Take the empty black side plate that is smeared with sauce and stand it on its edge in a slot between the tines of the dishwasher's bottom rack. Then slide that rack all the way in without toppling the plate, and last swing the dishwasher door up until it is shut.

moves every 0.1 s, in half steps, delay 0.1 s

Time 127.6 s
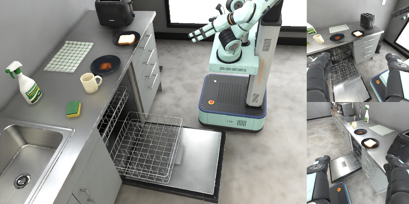C546 R510694708445551435429512569152t500408677i515590678m485590678e638652751 L543687553434551555563498578152t500592677i515409678m485409678e642661586

hold
L493500499501498498500t500496500i500504500m500504500
L482502500504496495500t500493500i500508500m500508500
L463504501506492489500t500490500i500510500m500510500
L443508500508486484500t500490500i500510500m500510500
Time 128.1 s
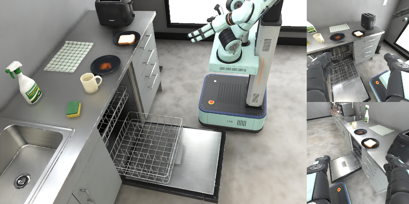C546 R511694708445551435429512569152t500408677i515590678m485590678e638652751 L541687553434551555562496579151t500588677i515414678m485414678e640660586

L425508501509482479500t500491500i500510500m500510500
L410510499512478476500t500493500i500510500m500510500
L403512498513476475500t500494500i500510500m500510500
L400512499514474473500t500494500i500510500m500510500
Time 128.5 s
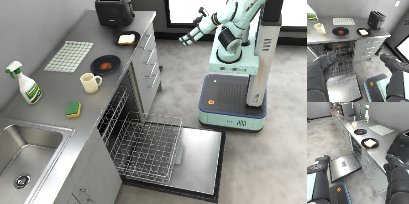C546 R510694708444551435429512569152t500408677i515590678m485590678e638652751 L524689553436558550548479585123t500575677i515429678m485429678e627653587

L399512500514474473500t500493500i500511500m500511500
L399512500513472475500t500493500i500511500m500511500
L396516501512472476500t500492500i500511500m500511500
L396514501512472476500t500492500i500511500m500511500
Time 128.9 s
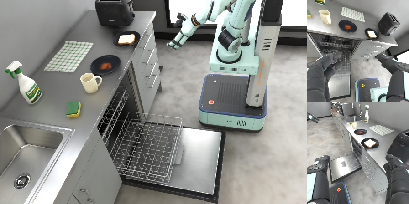C546 R510694708444551435429512569152t500408677i515590678m485590678e638652751 L502692553440566545525463589102t500566677i515442678m485442678e609649585

L395516502512472476500t500491500i500511500m500511500
L395518502510472475500t500491500i500511500m500511500
L394520504509472476500t500491500i500512500m500512500
L392522505506470477500t500491500i500510500m500510500
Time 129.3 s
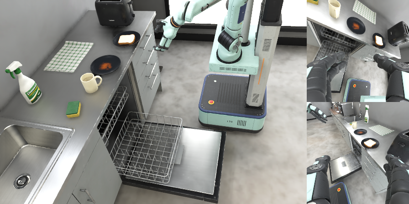C546 R510694708444551435429512569152t500408677i515590678m485590678e638652751 L480696553446574540500453588077t500556677i515456678m485456678e592649579

L391526507505470478500t500491500i500505500m500505500
L392530510504470480500t500490500i500504500m500504500
L392536512501468483500t500490500
L395540515499468486500t500497499i500504499m500504499
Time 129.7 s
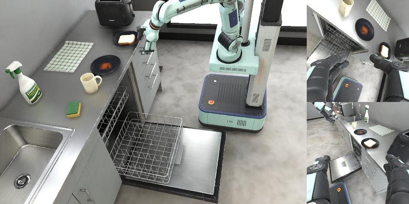C546 R510694708444551435429512569152t500408677i515590678m485590678e638652751 L458703554451581532473451583058t500544677i515463678m485463678e574654571

L400546519495470491500t500487497i500511498m500511498
L404552523491472495500t500497500i500499500m500499500
L412562529487472500500t500493499i500503499m500503499
L421570531485472506500t500502501i500495501m500495501
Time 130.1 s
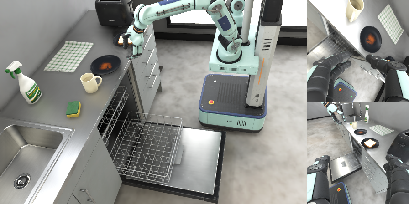C546 R510694708444551435429512569152t500408677i515590678m485590678e638652751 L437713558452586519453457577044t500535676i515468678m485468678e557660568

L431574531481476510500
L440578526483482512500t500503501
L451574522487488510500
L464566512491492508500
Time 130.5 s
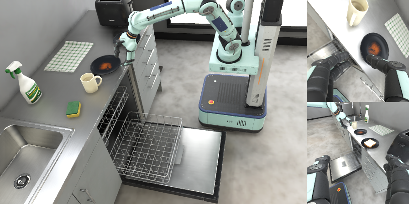C546 R510694708444551435429512569152t500408677i515590678m485590678e638652751 L423730563446584502443462573049t500536677i515465678m485465678e549662571

L477548507
L486532501497498503500e488510496
L493516499
L498506499
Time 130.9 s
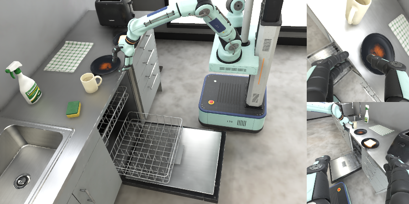C546 R510694708445551435429512569152t500408677i515590678m485590678e638652751 L418739565444583498442463573049t500537677i515465678m485465678e544665572

L500500500
hold
hold
L496500505494496495500
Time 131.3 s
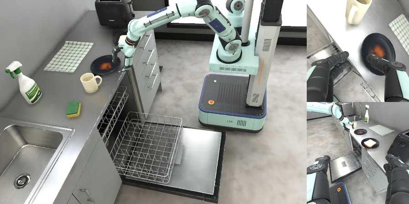C546 R510694708445551435429512569152t500408677i515590678m485590678e638652751 L418740564444583498442463573049t500537677i515465678m485465678e544665572

L492500509489492488500
L485500516482488480500
L480502518479486475500
L478500521476484473500
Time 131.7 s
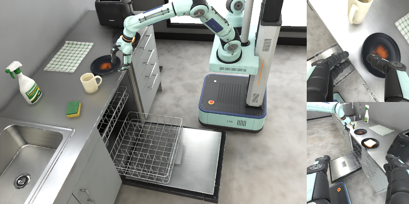C546 R510694708444551435429512569152t500408677i515590678m485590678e638652751 L416740566451586490436472572049t500537677i515465678m485465678e538667576

L478502521476482473500
L478502521476484475500
L479506519478484477500
L485518516482488480500
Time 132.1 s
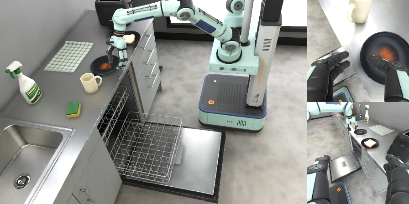C546 R510694708444551435429512569152t500408677i515590678m485590678e638652751 L412740570472591469425499566049t500537677i515465678m485465678e522676589

L489536514487492487500
L496542505
L500540500
L508528494
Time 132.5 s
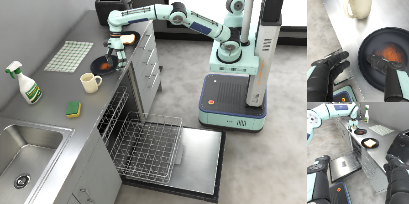C546 R510694708445551435429512569152t500408677i515590678m485590678e638652751 L410747571481590461422510562049t500537677i515465678m485465678e512685597

L516516487
L527508476
L535508467504500501500
L538512463513502506500
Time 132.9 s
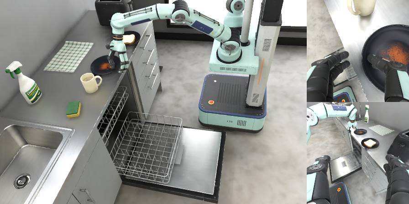C546 R511694708445551435429512569152t500408677i515590678m485590678e638652751 L414749569479590461422509562052t500539677i515465678m485465678e516682594

L533514465522506511500t500497500
L527516470528508513500
L523516475531508515500t500497500
L523518475535508518500t500496499
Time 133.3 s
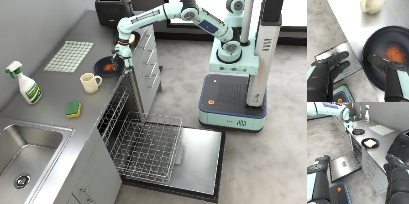C546 R510694708445551434429512569152t500408677i515590678m485590678e637652751 L419751563470593478425491565052t500539677i515465678m485465678e527674583

L524520473535508518500
L521520474535508518500t500495499
L521518478533508517500
L521518478530508517500t500494500
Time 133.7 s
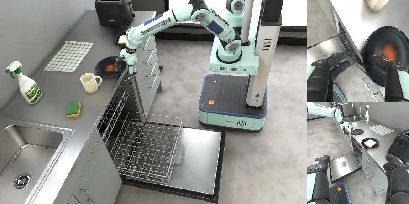C546 R510694708445551434429512569152t500408677i515590678m485590678e638652751 L423754559456590502431465564052t500539677i515465678m485465678e538670570

L519518480530508517500e535510441
L518518478530508517500t500493499
L516518480530508517500
L516518480530508517500t500492499e518518456
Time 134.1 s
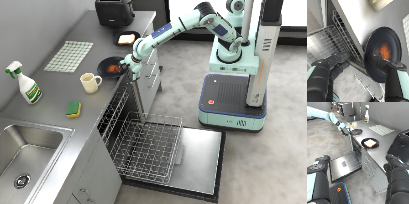C546 R510694708445551434429512569152t500408677i515590678m485590678e638652751 L426756556446581523440444558052t500539677i515465678m485465678e545671559

L517518483533508517500e512522460
L515518481533508519500t500492499e511530455
L516518480533508519500
L518516481533508519500
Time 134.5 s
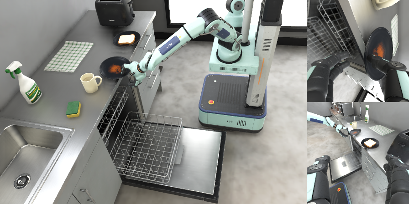C546 R510694708445551434429512569152t500408677i515590678m485590678e638652751 L429758554438566542452425546050t500538677i515465678m485465678e549675550

L514514486532508521500t500493498
L506510492529506521500
L491494505525504520500t500497499
L476478517519502518500t500499500
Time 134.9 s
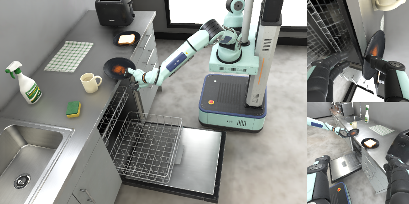C546 R510694708445551434429512569152t500408677i515590678m485590678e638652751 L431760552433546557465411530045t500533676i515465678m485465678e552684539

L471474523513500516500
L475480521510500510500t500503501
L487488513505500507500t500504501
Lt500504501
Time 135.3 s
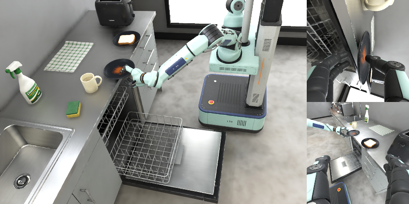C546 R510694708445551435429512569152t500408677i515590678m485590678e638652751 L426755556429535561473407523045t500533676i515465678m485465678e550689536

hold
hold
Lt500499500i500501500m500501500
L506500505t500496500i500504500m500504500
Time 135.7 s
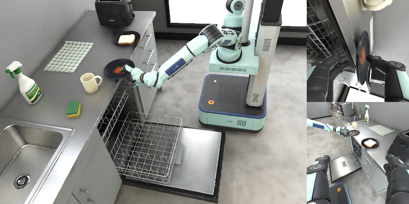C546 R510694708445551435429512569152t500408677i515590678m485590678e638652751 L426755556429534562474406522049t500536677i515465678m485465678e550689536

L512500510t500495500i500505500m500505500
L515500513t500495500i500505500m500505500
L515500513t500495500i500505500m500505500
Lt500495500i500505500m500505500
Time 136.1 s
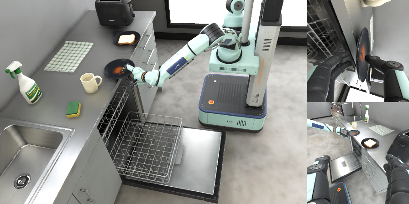C546 R510694708445551435429512569152t500408677i515590678m485590678e638652751 L428755558429534561474406522038t500531677i515470678m485470678e552688536

Lt500495500i500505500m500505500
L500500500t500495500i500505500m500505500
Lt500495500i500505500m500505500
Lt500495500i500505500m500505500
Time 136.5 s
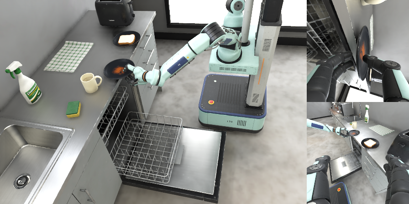C546 R510694708445551435429512569152t500408677i515590678m485590678e638652751 L429755559429534561474406522026t500524677i515476678m485476678e553687536

Lt500495500i500505500m500505500
Lt500495500i500505500m500505500
Lt500495500i500505500m500505500
Lt500495500i500505500m500505500
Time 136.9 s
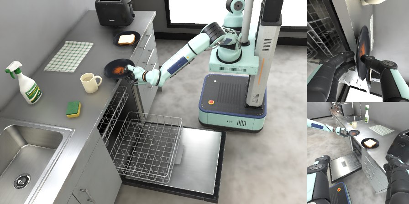C546 R510694708445551435429512569152t500408677i515590678m485590678e638652751 L429755559429534561474406522014t500518677i515482678m485482678e553687536

Lt500495500i500505500m500505500
Lt500495500i500506500m500506500
Lt500495500i500506500m500506500
Lt500499499i500501499m500502499
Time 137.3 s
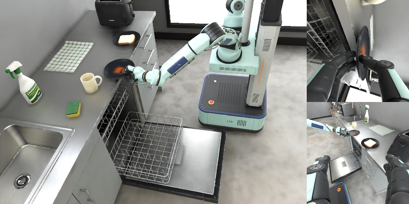C546 R510694708445551435429512569152t500408677i515590678m485590678e638652751 L429755559429534561474406522002t500512677i515488679m485487679e553687536

Lt500493496i500506496m500507496
Lt500482490i500515492m500515492
Lt500473485i500522489m500522489
hold
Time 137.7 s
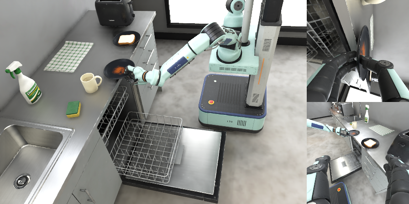C546 R510694708445551435429512569152t500408677i515590678m485590678e638652751 L429755559429534562474406522000t500509675i515490677m485489677e553687536

Lt500476486
Lm500522490
hold
hold
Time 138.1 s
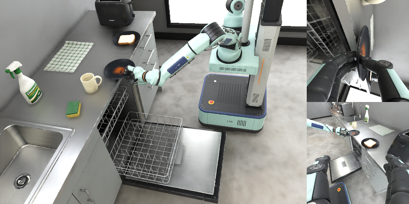C546 R510694708445551435429512569152t500408677i515590678m485590678e638652751 L429755559429534561474406523000t500508675i515490677m485490677e553687536

L502496501
hold
hold
hold
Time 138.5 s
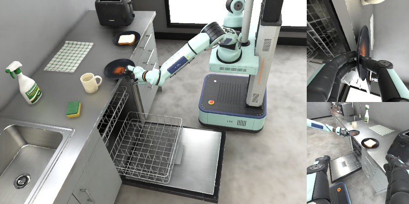C546 R510694708445551435429512569152t500408677i515590678m485590678e638652751 L429755559429535561474406523000t500508675i515490677m485490677e553686537

L501490498502500501500
L504482498503500503500
L507470498505500504500
L510460498506500508500
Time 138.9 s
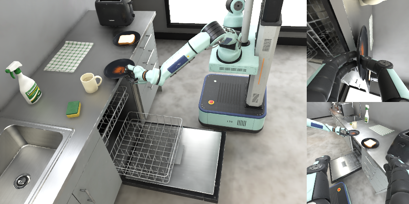C546 R510694708445551435429512569152t500408677i515590678m485590678e638652751 L430753559429534562474406522000t500508675i515490677m485490677e553686537

L510452498508500509500e521490496
L510454498508500509500e520492498
L508464496e514494499
L506476499503502505500e508496499
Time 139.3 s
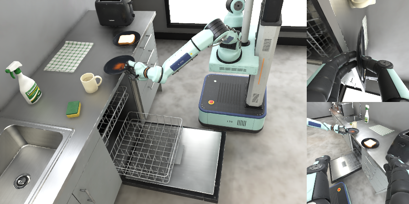C546 R510694708445551435429512569152t500408677i515590678m485590678e638652751 L432744558427528563479404518000t500509675i515490677m485489677e557683537

L503486500
L500496500503500503500
hold
hold
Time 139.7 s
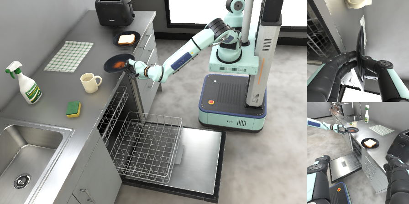C546 R510694708445551435429512569152t500408677i515590678m485590678e638652751 L432742558427526563480404517000t500509675i515490677m485489677e558682538

hold
L511494499
L524490496500500500500
L543482494497500497500
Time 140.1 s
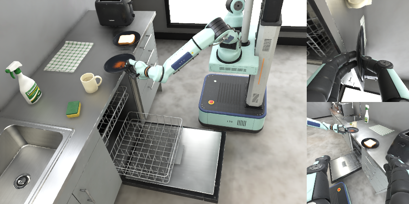C546 R510694708445551435429512569152t500408677i515590678m485590678e638652751 L433741558427526563480404517000t500509675i515490677m485489677e558682538

L559476494495500493500
L578468494492500488500
L590466494489500486500
L596472493488500483500
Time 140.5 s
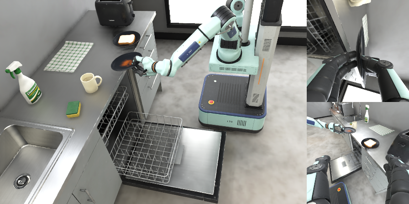C546 R510694708445552435429512569152t500408677i515590678m485590678e638652751 L444737557428533561475406521000t500509675i515490677m485489677e566671545

L589484492491500482500
L571510488501500486500
L552538483512500489500
L529570477522498492500
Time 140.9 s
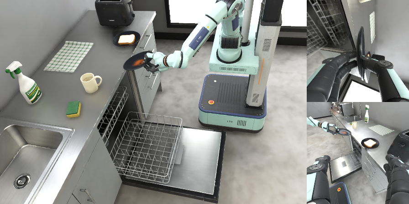C546 R510694708445551435429512569152t500408677i515590678m485590678e638652751 L464736555432545558463411525000t500509675i515490677m485489677e573660559

L515594476526498493500e489560416
L505604481524498489500e486570413
L504606485517498485500e483564429
L500600497508496481500e480550452
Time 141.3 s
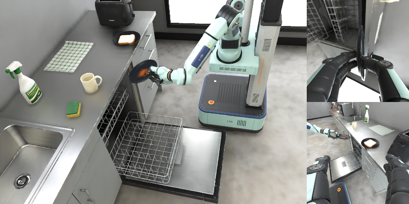C546 R510694708445551435429512569152t500408677i515590678m485590678e638652751 L467756550435540564455411510000t500509675i515490677m485489677e571670545

L497598503501496477500e476534473
L495588509490496474500e472518493
L496578515483496473500e472502508
L496568517479494472500t500475485i500520491m500522489e471492520
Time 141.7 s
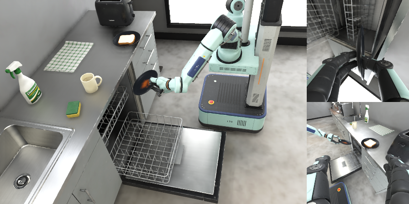C546 R510694708445551435429512569152t500408677i515590678m485590678e638652751 L466776551441552561440420511000t500509675i515490677m485489677e565679538

L496560520477494471500e467486527
L494554521474496471500e466484532
L494550523473496473500e464484535
L494546523472494474500e462484541
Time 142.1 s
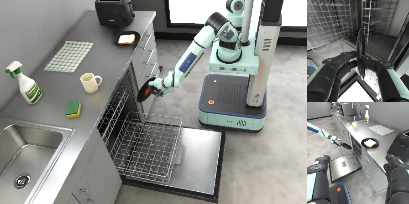C546 R510694708444551435429512569152t500408677i515590678m485590678e638652751 L465790555452573549425437521000t500509675i515490677m485490677e558677542

L494540523471494476500e460486542
L492536522472494477500e460490540
L492534522474496479500e457494540
L494532521475496480500e452496543
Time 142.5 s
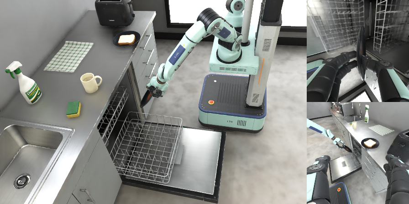C546 R510694708444551435429512569152t500408677i515590678m485590678e638652751 L464800559465588531415456528000t500509675i515490677m485490677e550675550

L494530521477494481500e451498548
L494528521477494481500e448502551
L495526519478496482500e447504555
L495524519478496482500e448504558
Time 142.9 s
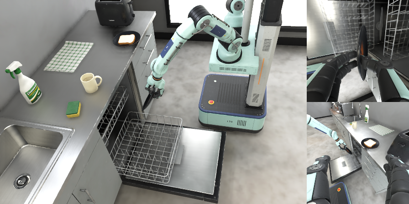C546 R510694708444551435429512569152t500408677i515590678m485590678e638652751 L463807563477596515409473531000t500508675i515490677m485490677e540675559

L495524519478494482500e445508564
L495526519475494483500e442512571
L494528521474494481500e440518580
L494532523472494480500e435526589
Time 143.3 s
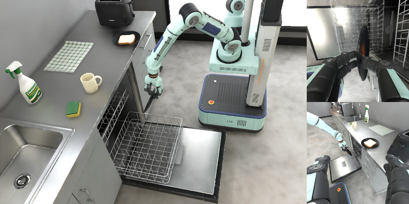C546 R510694708444551435429512569152t500408677i515590678m485590678e638652751 L462813567489599499405490530000t500508675i515490677m485490677e528676572

L492534522471494479500e432536602
L494530521472494480500e437540606
L495526519475494483500e445542599
L496518515480496486500
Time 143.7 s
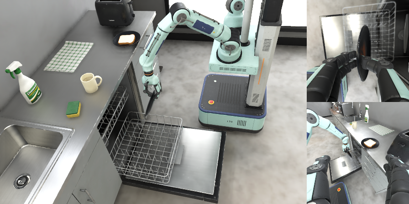C546 R510694708444552435429512569152t500408677i515590678m485590678e638652751 L460820571504598480404509526000t500508675i515490677m485490677e515683592

L498512509486498491500
L499506504493498496500
hold
L502498501
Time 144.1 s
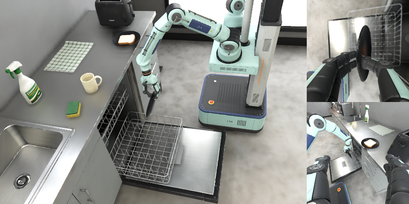C546 R510694708445551435429512569152t500408677i515590678m485590678e638652751 L460822573510596472404517523000t500508675i515490677m485490677e509688602

hold
hold
hold
L500498500498500499500
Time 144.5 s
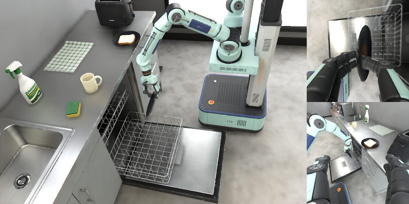C546 R510694708445551435429512569152t500408677i515590678m485590678e638652751 L460822573510596472404517523000t500508675i515490677m485490677e509688603

hold
L500500500
hold
hold
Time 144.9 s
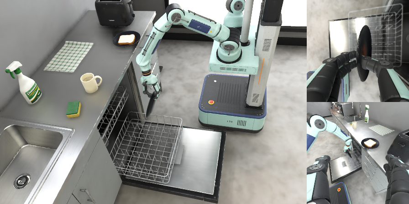C546 R510694708445551435429512569152t500408677i515590678m485590678e638652751 L460823572511595472404518523000t500508675i515490677m485490677e509689603

hold
R500502500 L500498503
R500508500e500510500 L500506503e502508507
R500520500e500522500 L500518500e502520507
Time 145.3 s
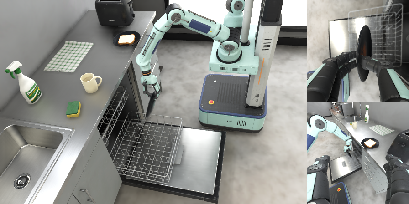C546 R510694708445551435429512569152t500408677i515590678m485590678e638652751 L460823573511595472404518523000t500508675i515490677m485490677e509689603

R502532501e500536500 L500530500e503532503
R502542501e500542500 L500538500e502540501
R500552500e500544500 L500548500e499546502
R500554500e499542502 L500550500e497548500
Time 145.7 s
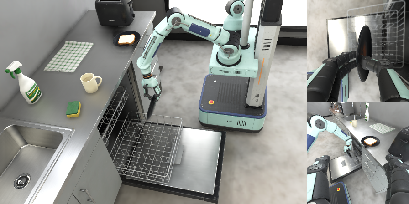C546 R510702708445551435429512569152t500408677i515590678m485590678e638659751 L460831573511595472404518523000t500508675i515490677m485490677e509696604

R500548500e500542500 L500546500e499544502
R502542501e500542500 L500540500e502540501
R502540501e500542500 L500540500e502540501
R500540500e500542500 L500538500e503538500
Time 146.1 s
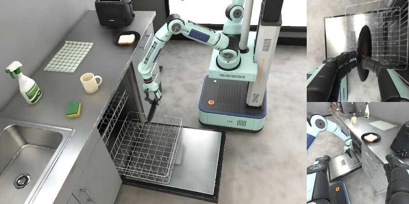C546 R510712708445551435429512569152t500408677i515590678m485590678e637668751 L460841573511595472404518523000t500508675i515490677m485490677e508706604

R500540500e500542500 L500538500e503540500
R500542500e500542500 L500538500e502540501
R500544500e500542500 L500540500e502540501
R500540500e500542500 L500538500e503538500
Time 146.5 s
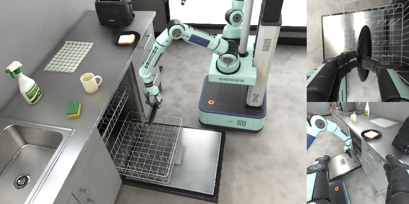C546 R510721708445551435429512569152t500408677i515590678m485590678e637676751 L460850572511595472404518523000t500508675i515490677m485490677e508714604

R502542501e500542500 L500540500e502540501
R502542501e500542500 L500538500e502540501
R500542500e500542500 L499540502e502540501
R500538500e500542500 L499538502e503538500
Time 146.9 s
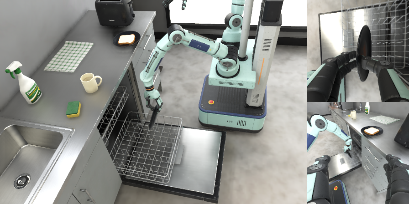C546 R510730708445551435429512569152t500408677i515590678m485590678e637685751 L460859572511595472404518523000t500508675i515490677m485490677e508723604

R500538500e500542500 L502538501e503538500
R501540498e500542500 L502536501e503538500
R501536498e500542500 L500532500e504534501
R500526500e501538498 L500522500e507528501
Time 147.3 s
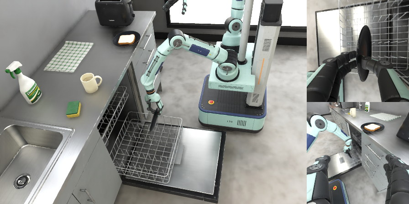C546 R510739708445551435429512569152t500408677i515590678m485590678e637694751 L460867573511595472404518523000t500508675i515490677m485490677e508732604

R502512501e500522500 L500510500
hold
hold
hold
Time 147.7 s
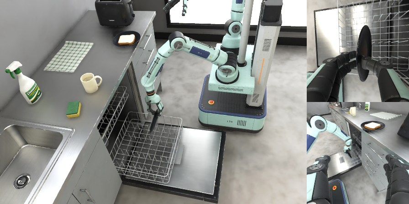C546 R510741708445551435429512569152t500408677i515590678m485590678e638699751 L460870573511595472404518523000t500508675i515490677m485490677e509736604

hold
hold
L491500498498498496500
L481502498496498492500
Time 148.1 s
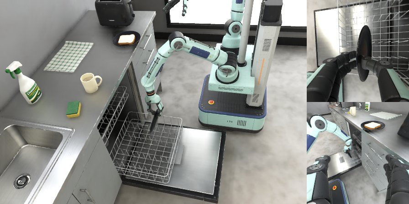C546 R510741708445551435429512569152t500408677i515590678m485590678e638699751 L460870573511595472404518523000t500508675i515490677m485490677e509736604

L468510498494496485500
L463516498494496479500
L467526499494496482500
L476532501494496488500
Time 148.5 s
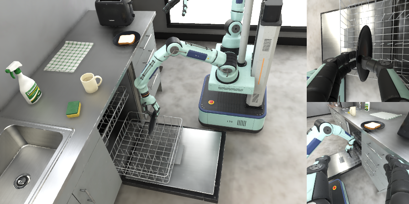C546 R510741708444551435429512569152t500408677i515590678m485590678e638699751 L454873572523592469407530519000t500508675i515490677m485490677e503746606

L487538500498498493500
L496544499
R500500500 L500548500
L502550501
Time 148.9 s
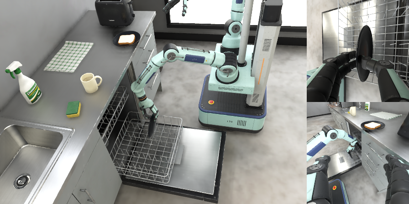C546 R511741708445551435429512569152t500408677i515590678m485590678e638699751 L452881572528590468408535518000t500508675i515490677m485490677e497759607

L499548502
L500542500
L500534500
L498526499
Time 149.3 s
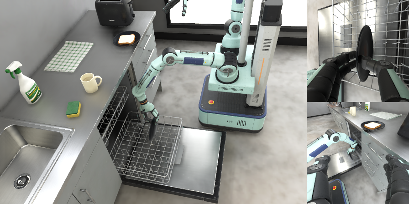C546 R510741708445551435429512569152t500408677i515590678m485590678e638699751 L452892572528590468408535518000t500508675i515490677m485490677e495766607

L499516502
L500510500
hold
hold
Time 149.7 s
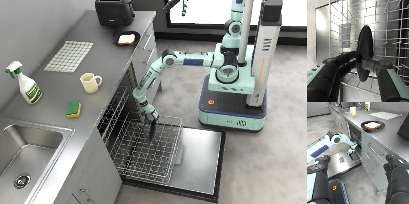C546 R510741708445551435429512569152t500408677i515590678m485590678e638699751 L451895572528590468408535518000t500508675i515490677m485490677e494770607

hold
L500498500t500481490i500515493m500516492
Lt500494497i500505498m500506498
Lt500501500i500499500m500499500
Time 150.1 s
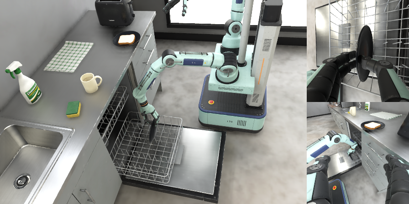C546 R510741708445551435429512569152t500408677i515590678m485590678e638699751 L451896572528591468408535518000t500508675i515490677m485490677e494770607

hold
Li500499500
Lt500500499m500499499
Lt500502499i500498499m500497499
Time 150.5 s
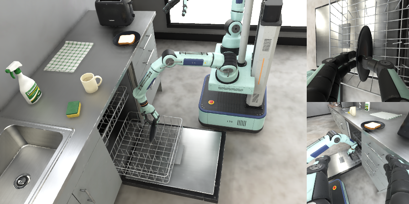C546 R510741708445551435429512569152t500408677i515590678m485590678e638699751 L451895572528591468408535518000t500511675i515488678m485488678e494770607

Lt500508500i500493500m500493500
Lt500514501i500487500m500490501
Lt500514501i500487500m500488501
Lt500511501i500490500m500490500
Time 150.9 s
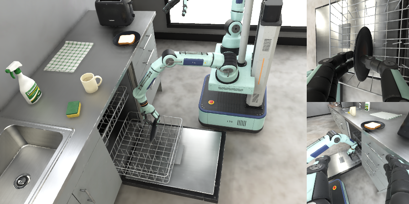C546 R510741708445551435429512569152t500408677i515590678m485590678e638699751 L451895572528590468408535518020t500521676i515479677m485480678e494770607

Li500495501
hold
hold
Lm500500501
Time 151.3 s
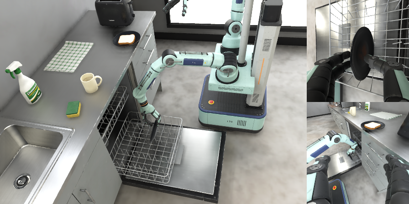C546 R510741708445551435429512569152t500408677i515590678m485590678e638699751 L451895572528591468408535518035t500529676i515472678m485472677e494770607

hold
hold
L502496501
L504490501
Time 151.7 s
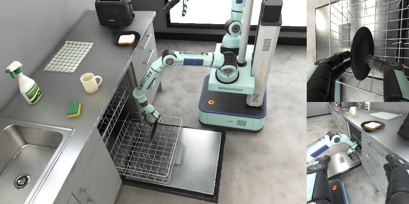C546 R510741708445551435429512569152t500408677i515590678m485590678e638699751 L452895572528590468408535518035t500529676i515472678m485472678e494770607

L507478498
L508464496e510464490
L512450494500502500500
L518444491502504501500
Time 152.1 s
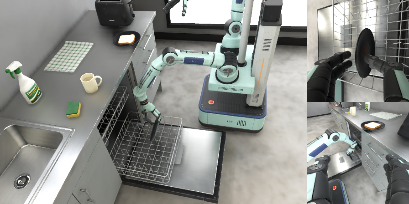C546 R510741708445551435429512569152t500408677i515590678m485590678e638699751 L453890571527591468408534518035t500529676i515472678m485472678e495765607

L523452485507508504500
L530464476511514506500
L541484466515520507500
L546498460518524510500
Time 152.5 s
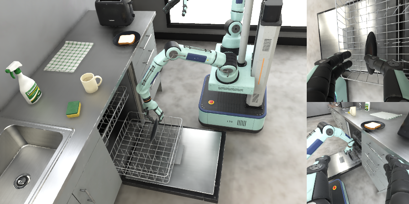C546 R510741708445551434429512569152t500408677i515590678m485590678e638699751 L458881567521593471409530527035t500529676i515472678m485472678e500752603

L549508455518528512500
L551510454519530515500
L552512452516530515500
L553516448515530517500
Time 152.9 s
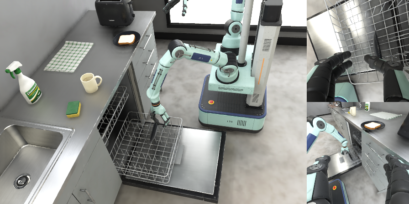C546 R510741708445551434429512569152t500408677i515590678m485590678e638699751 L468883558507598480414517549035t500529676i515472678m485472678e508741589

L554518446513532519500
L555518442510532519500
L554520441508532519500
L554522441504530521500
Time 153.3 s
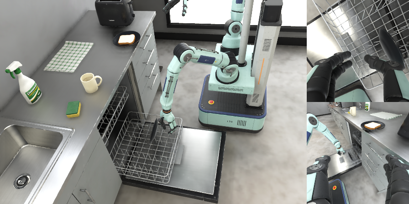C546 R510741708445551434429512569152t500408677i515590678m485590678e638699751 L479887547491599488427502568035t500529676i515472678m485472678e517737572

L553524438499530520500
L552526436496532520500
L553530435492530522500e516528449
L552532436489530522500e506536458
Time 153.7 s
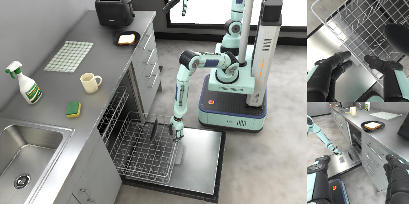C546 R510741708445551435429512569152t500408677i515590678m485590678e638699751 L490892534474596490445494583035t500529676i515472678m485472678e525738557

L551530438488530521500e502544460
L547532435486528520500
L540538442485524519500
L530544450485520516500
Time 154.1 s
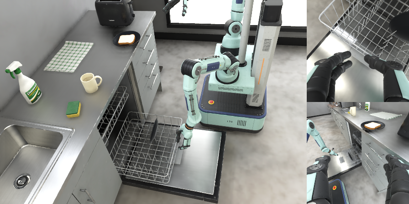C546 R510741708445551435429512569152t500408677i515590678m485590678e638699751 L500898521459590489464495593035t500529676i515472678m485472678e526747547

L516552464488514511500
L502560478494510508500
L492562494496506505500
L489556501e478558498
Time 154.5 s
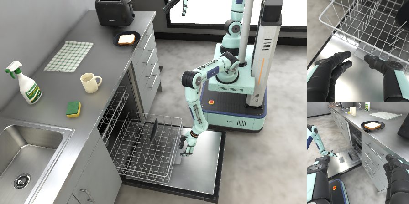C546 R510741708445551435429512569152t500408677i515590678m485590678e638699751 L502910514451586488475499597035t500529676i515472678m485472678e525762540

L486542504e477546507
L490528502e486528504
L496512502
hold
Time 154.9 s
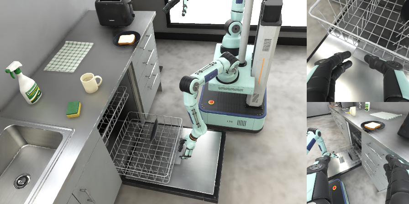C546 R510741708445551435429512569152t500408677i515590678m485590678e638699751 L500918515450586487475500597035t500529676i515472678m485472678e521771539

hold
hold
hold
L497500500
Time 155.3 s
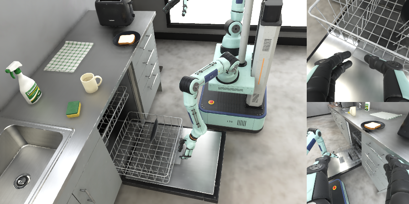C546 R510741708445551435429512569152t500408677i515590678m485590678e638699751 L500918515450586487475500597035t500529676i515472678m485472678e521772539

L492500501
L483500505
L477500507
L466500511
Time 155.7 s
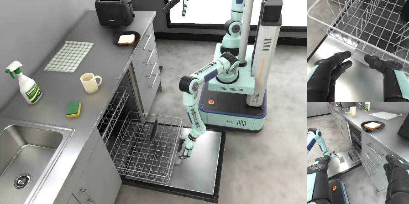C546 R510741708445551435429512569152t500408677i515590678m485590678e638699751 L497918515450586487475500597035t500529676i515472678m485472678e521772540

L452500515
L436498518
L423498522e468498539
L416498524e466502542
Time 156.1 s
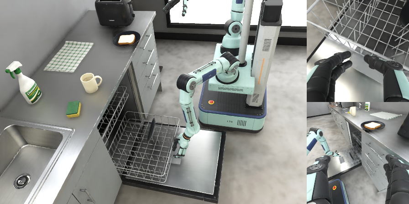C546 R510741708445551435429512569152t500408677i515590678m485590678e638699751 L486918518450586487475500597034t500528676i515472678m485472678e518771544

L412500526t500502501e468504539
L409500526e471504538
L409498526e472508537
L409498526t500502501
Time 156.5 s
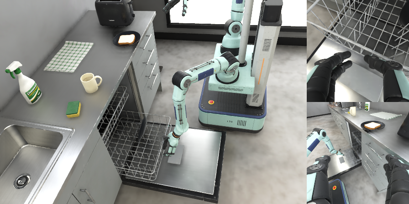C546 R510741708445551435429512569152t500408677i515590678m485590678e638699751 L468918524450586487475500597035t500529676i515472678m485472678e511772552

L409498526
L409500526
L409498526
L409498526t500502500
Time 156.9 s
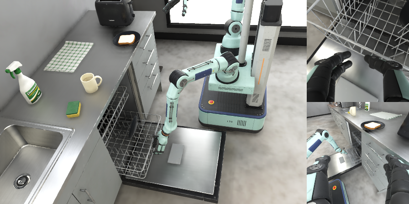C546 R510741708445551435429512569152t500408677i515590678m485590678e638699751 L449918529451586487475500597035t500529677i515472678m485472678e507774558

L410500525e480528528
L410500525e483530525
L409498526e486534517
L409498526e494536508
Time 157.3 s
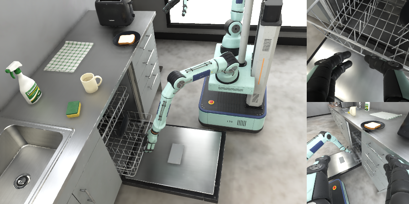C546 R510741708445551435429512569152t500408677i515590678m485590678e638699751 L430918534451586487475500597036t500530677i515472678m485472678e503780562

L410498525
L410500525t500501500
L413498524
L420500522
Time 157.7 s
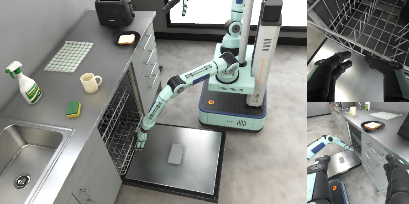C546 R510741708445551435429512569152t500408677i515590678m485590678e638699751 L411918540451586487475500597036t500530677i515472678m485472678e502790562

L430500520
L440500516
L453498513t500500501
L466498511
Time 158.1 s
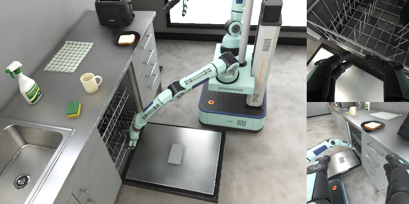C546 R510741708445551435429512569152t500408677i515590678m485590678e638699751 L397918544451586487475500597036t500530677i515472678m485472678e501804565

L477500507t500499500
L485500503
L490500500
L493498499
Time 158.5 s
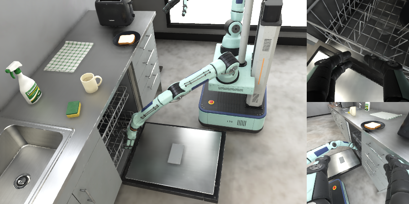C546 R510741708445551435429512569152t500408677i515590678m485590678e638699751 L393918545451586487475500597034t500528676i515472678m485472678e501811569

Lt500503501
hold
R500500500 Lt500504501
hold
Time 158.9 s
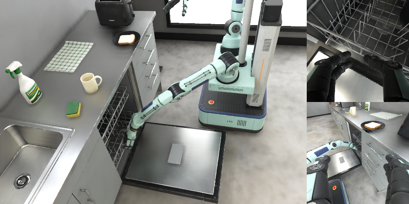C546 R510741708445551435429512569152t500408677i515590678m485590678e638699751 L393918545451586487475500597033t500527676i515472678m485472678e501811569

L501496498t500505501
L512494494
L530494491t500505501
L548492485t500501501
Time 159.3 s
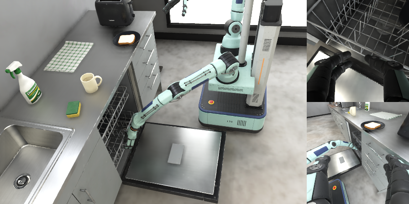C546 R510741708444551435429512569152t500408677i515590678m485590678e638699751 L394917545450586487475500597037t500531677i515472678m485472678e501809568

L564490482t500498500
L576490479500500500500
R502500501 L585492479
L593494481502504501500
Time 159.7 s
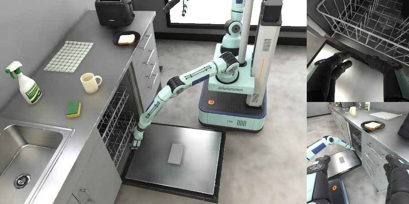C546 R510741708445551435429512569152t500408677i515590678m485590678e638699751 L408915541450585487475500597036t500530677i515472678m485472678e501793564

L603498481503506503500
L610502482503506505500e511446493
L611506485504508508500e512462489
L611510487504510508500
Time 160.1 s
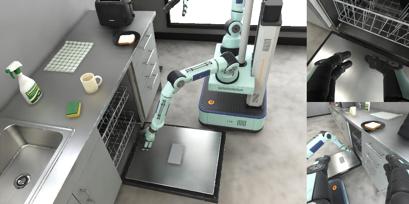C546 R511741708445551434429512569152t500408677i515590678m485590678e638699751 L430915537446584490479498598036t500530677i515472678m485472678e503779563

R498500499 L612512486504510508500
L613510489504510508500
L610510489504510508500e534502445
L610512489504510508500e535508448
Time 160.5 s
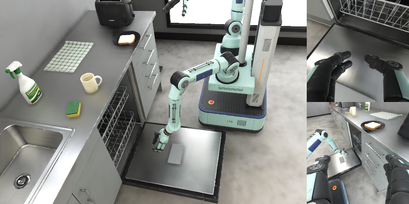C546 R510741708445551434429512569152t500408677i515590678m485590678e637699751 L454917534441580496486495599036t500530677i515472678m485472678e508775555

L611512487502510510500e541516440
L611510487504510511500e547520435
L611510487504512511500e550526435
L613512489502512510500
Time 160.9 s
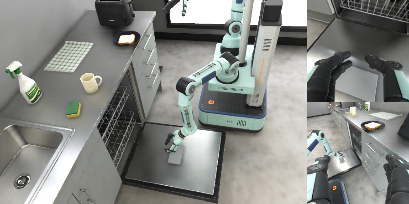C546 R510741708445551435429512569152t500408677i515590678m485590678e638699751 L474919532436577501492493599036t500530677i515472678m485472678e516777543

L611512487502510510500
L611514487502510510500
L613514489502512510500e564542444
L611512487501512511500e565548449
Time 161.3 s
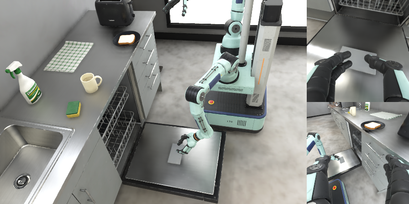C546 R510741708445551435429512569152t500408677i515590678m485590678e637699751 L500921530430571507501491600036t500530677i515472678m485472678e529784530

L610512489501512511500
L611514487501512511500
L611514487500512510500
L611514487500510510500e579548464
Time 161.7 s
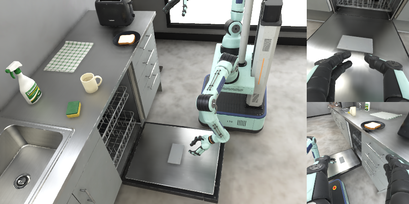C546 R510741708445551435429512569152t500408677i515590678m485590678e637699751 L524924527426566514511491599036t500530677i515472678m485472678e543793520

L610512489501510511500e579550469
L611514490501512511500e581550473
L611514490500512510500
L611514487498510512500
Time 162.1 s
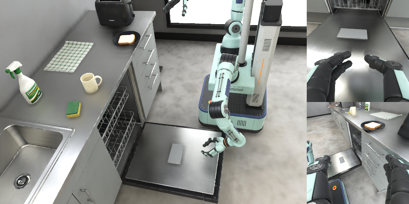C546 R510741708445551435429512569152t500408677i515590678m485590678e637699751 L547926525423560520519493598036t500530677i515472678m485472678e560803513

L611514487498510512500
L610514489500512510500
L610514489500512510500e591546499
L610516489498510512500e592552508
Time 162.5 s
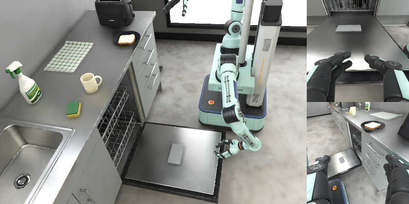C546 R510741708445551435429512569152t500408677i515590678m485590678e637699751 L570929523420554526528495596036t500530677i515472678m485472678e580813510

L608516490497510510500e596548512
L597522492497510510500e596550519
L580534493498508509500
L555550496499506504500
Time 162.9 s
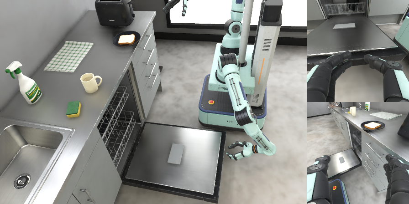C546 R510741708445551434429512569152t500408677i515590678m485590678e637699751 L592933521418548531535499594036t500530677i515472678m485472678e600823512

L531566497499502502500
L510580500499500502500
L499588502
L493586502
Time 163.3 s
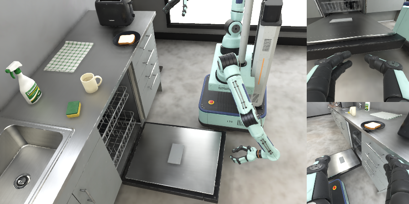C546 R510741708445551435429512569152t500408677i515590678m485590678e637699751 L598948521418546533538500593036t500530677i515472678m485472678e613838520

L490576502
L492560501
L494540498
L498522499
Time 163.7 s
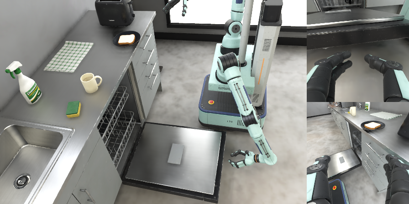C546 R510741708445551435429512569152t500408677i515590678m485590678e637699751 L596962521418546534538500593036t500530677i515472678m485472678e618855533

L501510498
hold
hold
L497500500
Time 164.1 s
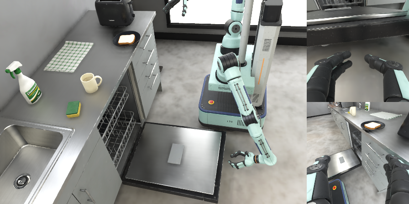C546 R510741708445551435429512569152t500408677i515590678m485590678e637699751 L596964521418547533537500593036t500530677i515472678m485472678e620859537

L493504502
L486508504
L472514508
L460518511
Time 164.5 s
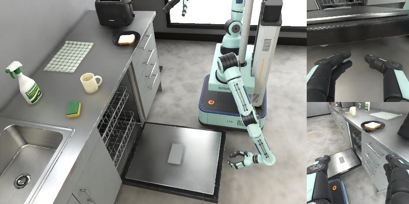C546 R510741708445551435429512569152t500408677i515590678m485590678e638699751 L594965522418547533537500593036t500530677i515472678m485472678e619859537

L449520515
L442518517
L440508516
L446498515
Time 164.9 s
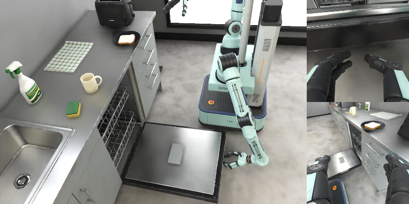C546 R510741708445551435429512569152t500408677i515590678m485590678e638699751 L583969525418547533537500593036t500530677i515472678m485472678e611860535

L457482511
L468464510502502501500
L475440505500504503500
L485422503500504503500
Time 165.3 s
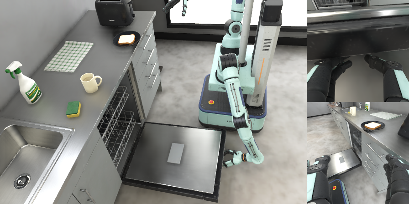C546 R510741708445551435429512569152t500408677i515590678m485590678e637699751 L576966527417546532536499593036t500530677i515471678m485472678e603854528

L487408503499504504500
L486398501499504504500i500501500
L486390501499506504500
L485386503501506506500
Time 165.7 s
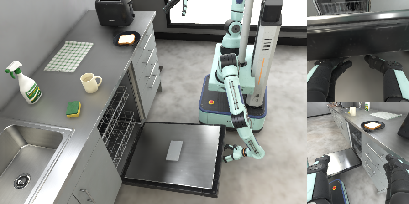C546 R510741708444551435429512569152t500408677i515590678m485590678e638699751 L574945528416543532535500594036t500530677i515472678m485472678e597837517

L483384505i500501500
L481386505501504506500i500500499
L478384505
R502500501 L477386507501504506500
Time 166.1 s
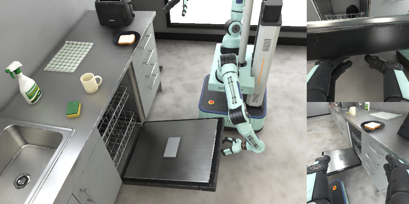C546 R510741708444551435429512569152t500408677i515590678m485590678e638699751 L570922529415540533536499593035t500530677i515473678m485472678e590817510

L472388506501502506500
L471390507499502507500e468406495
R500500500 L467390509i500498501
L461390510499502507500i500497501
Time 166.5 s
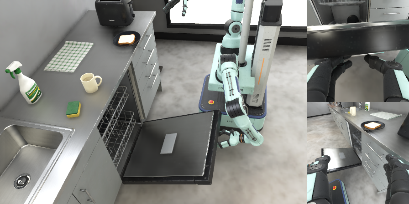C546 R510741708445551435429512569152t500408677i515590678m485590678e638699751 L563900531414538535537499593035t500530677i515473677m485472678e584797507

L457392511
L453394513500500510500
L449394512
L446396513501502508500e473406527
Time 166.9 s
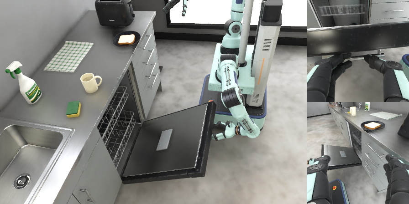C546 R510741708445551435429512569152t500408677i515590678m485590678e638699751 L554878533413535535537499593035t500530677i515472678m485472678e577776509

L443400516501502508500i500498500e472412531
L439404518501502508500e475412537
L435406519501500508500i500498500e479410542
L432406520501500508500e482410547
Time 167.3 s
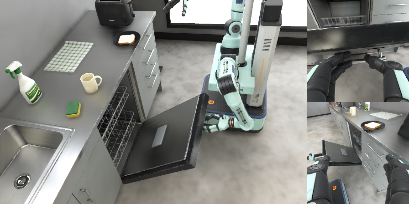C546 R510741708445551435429512569152t500408677i515590678m485590678e638699751 L542858537412532535537499593035t500530677i515472678m485472678e571756516

L430410520501502508500e485416550
L425412522501502508500e487420554
L423416522501502508500e487424557
L420418522501500508500
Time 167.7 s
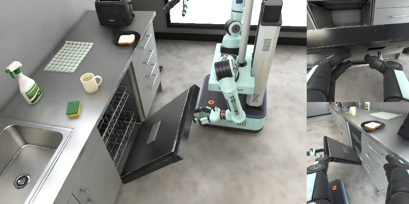C546 R510741708445552435429512569152t500408677i515590678m485590678e638699751 L527840541411528536537499593036t500530677i515472678m485472678e567738527

L416422524501500508500
L413424524501502508500i500498501
L412428526502502507500
L409430526502500507500
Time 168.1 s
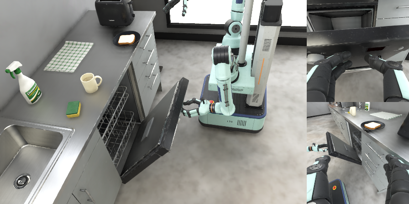C546 R510741708445551435429512569152t500408677i515590678m485590678e638699751 L510824546410524536537499593036t500530677i515472677m485472678e566723540

L406434527499500507500
L403438527499500507500
L400442527501500506500i500498502
L400444527501500506500
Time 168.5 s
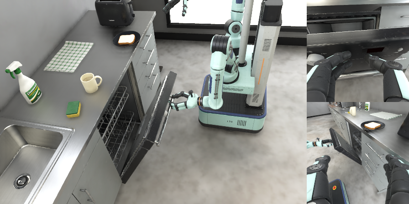C546 R510741708445551435429512569152t500408677i515590678m485590678e638699751 L492811551409520536537499593036t500530677i515472677m485472678e566714551

L398446527501500506500
L395452528501500506500
L392456528499500507500
L391460530501500506500
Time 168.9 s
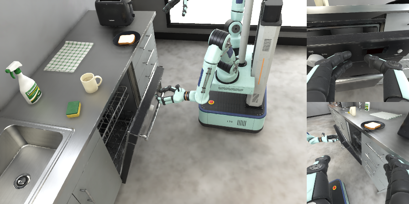C546 R511741708444551435429512569152t500408677i515590678m485590678e638699751 L471801557409517537537499593035t500530677i515473678m485472678e565710557

L391462530502500507500
L391466530
L391472530501500506500i500497501
L394476529501500506500i500496501
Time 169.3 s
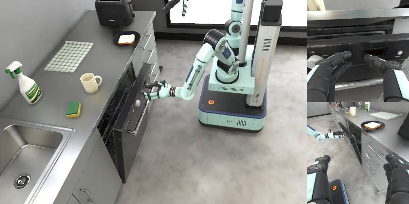C546 R511741708444551435429512569152t500408677i515590678m485590678e638699751 L450794563408513537538500593035t500530677i515473678m485472678e560711558

L402480526
L415484521500498503500
L432490517500498503500
L446494513500498503500
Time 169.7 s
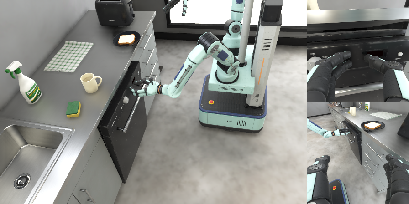C546 R511741708444551435429512569152t500408677i515590678m485590678e638699751 L431790569408510538538500593036t500530677i515472678m485472678e551715559

L460498508
L471498507i500501500
L481498505i500502499
L489498504502500501500
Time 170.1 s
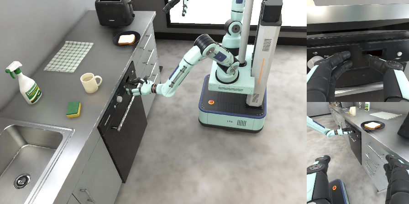C546 R510741708445551435429512569152t500408677i515590678m485590678e638699751 L423789571408509537538500593037t500530677i515470679m485472678e546717559

L494500501
Li500501500
hold
hold
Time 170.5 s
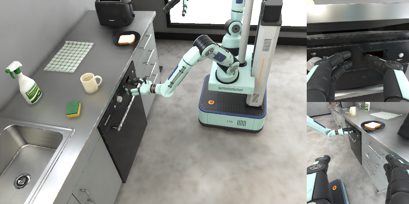C546 R510741708445551435429512569152t500408677i515590678m485590678e638699751 L422789571408508537538500593036t500530677i515472678m485472678e545718559

L508498496t500503500i500497500m500497500
L517498495t500506500i500493500m500493500
L530496491t500509500i500490500m500490500
L540496489t500510500i500489500m500489500
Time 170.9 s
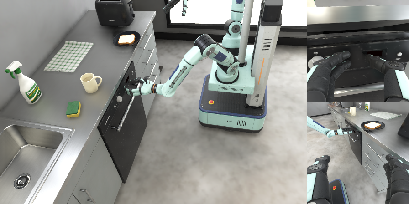C546 R510741708445551435429512569152t500408677i515590678m485590678e638699751 L424789570408508537537500593044t500534677i515467678m485468678e546718558

L551496485t500511500i500489500m500489500
L558494483t500511500i500489500m500489500
L562494484t500511500i500489500m500489500
L561494482t500511500i500489500m500488500
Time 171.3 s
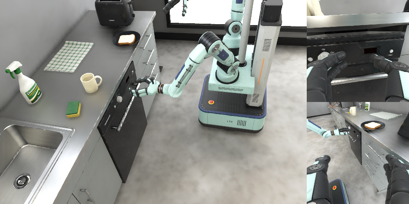C546 R510741708445551435429512569152t500408677i515590678m485590678e638699751 L436787567407508537537500593071t500548677i515454678m485454679e553714559

L554494485t500511500i500488500m500488500
L547496487t500509499i500490499m500491499
L534496489
L521498494t500503500i500497500
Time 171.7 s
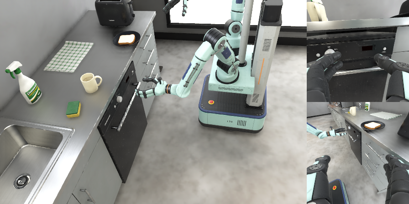C546 R511741708445551435429512569152t500408677i515590678m485590678e638699751 L447787564407508537537500593097t500560677i515441678m485441678e560710560

L510498498
Lm500499500
hold
hold
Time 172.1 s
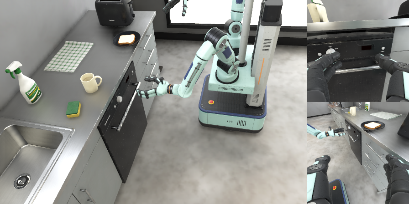C546 R511741708445551435429512569152t500408677i515590678m485590678e638699751 L449786563408508537537500593100t500562677i515439678m485440678e561710560

hold
L500500500
hold
hold
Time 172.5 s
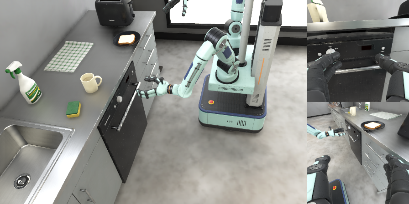C546 R511741708445551435429512569152t500408677i515590678m485590678e638699751 L449786563408508537538500593100t500562677i515439678m485440678e561710560

hold
hold
hold
hold
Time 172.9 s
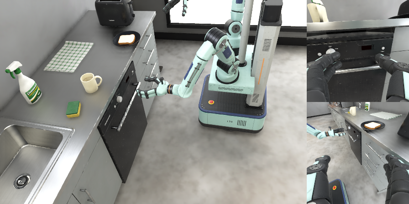C546 R510741708445551435429512569152t500408677i515590678m485590678e638699751 L449786563408508537537500593100t500562677i515439678m485440678e561710560

hold
hold
hold
hold
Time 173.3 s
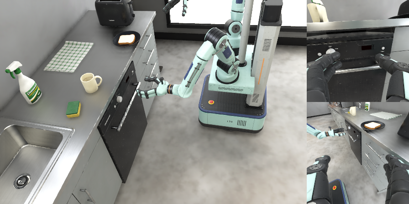C546 R510741708445551435429512569152t500408677i515590678m485590678e638699751 L449786563408508537537500593100t500562677i515439678m485440678e561710560

hold
hold
hold
hold
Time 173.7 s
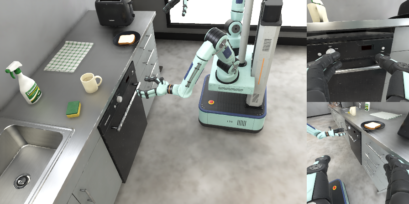C546 R510741708445551435429512569152t500408677i515590678m485590678e638699751 L449786563408508537537500593100t500562677i515439678m485440678e561710560

done
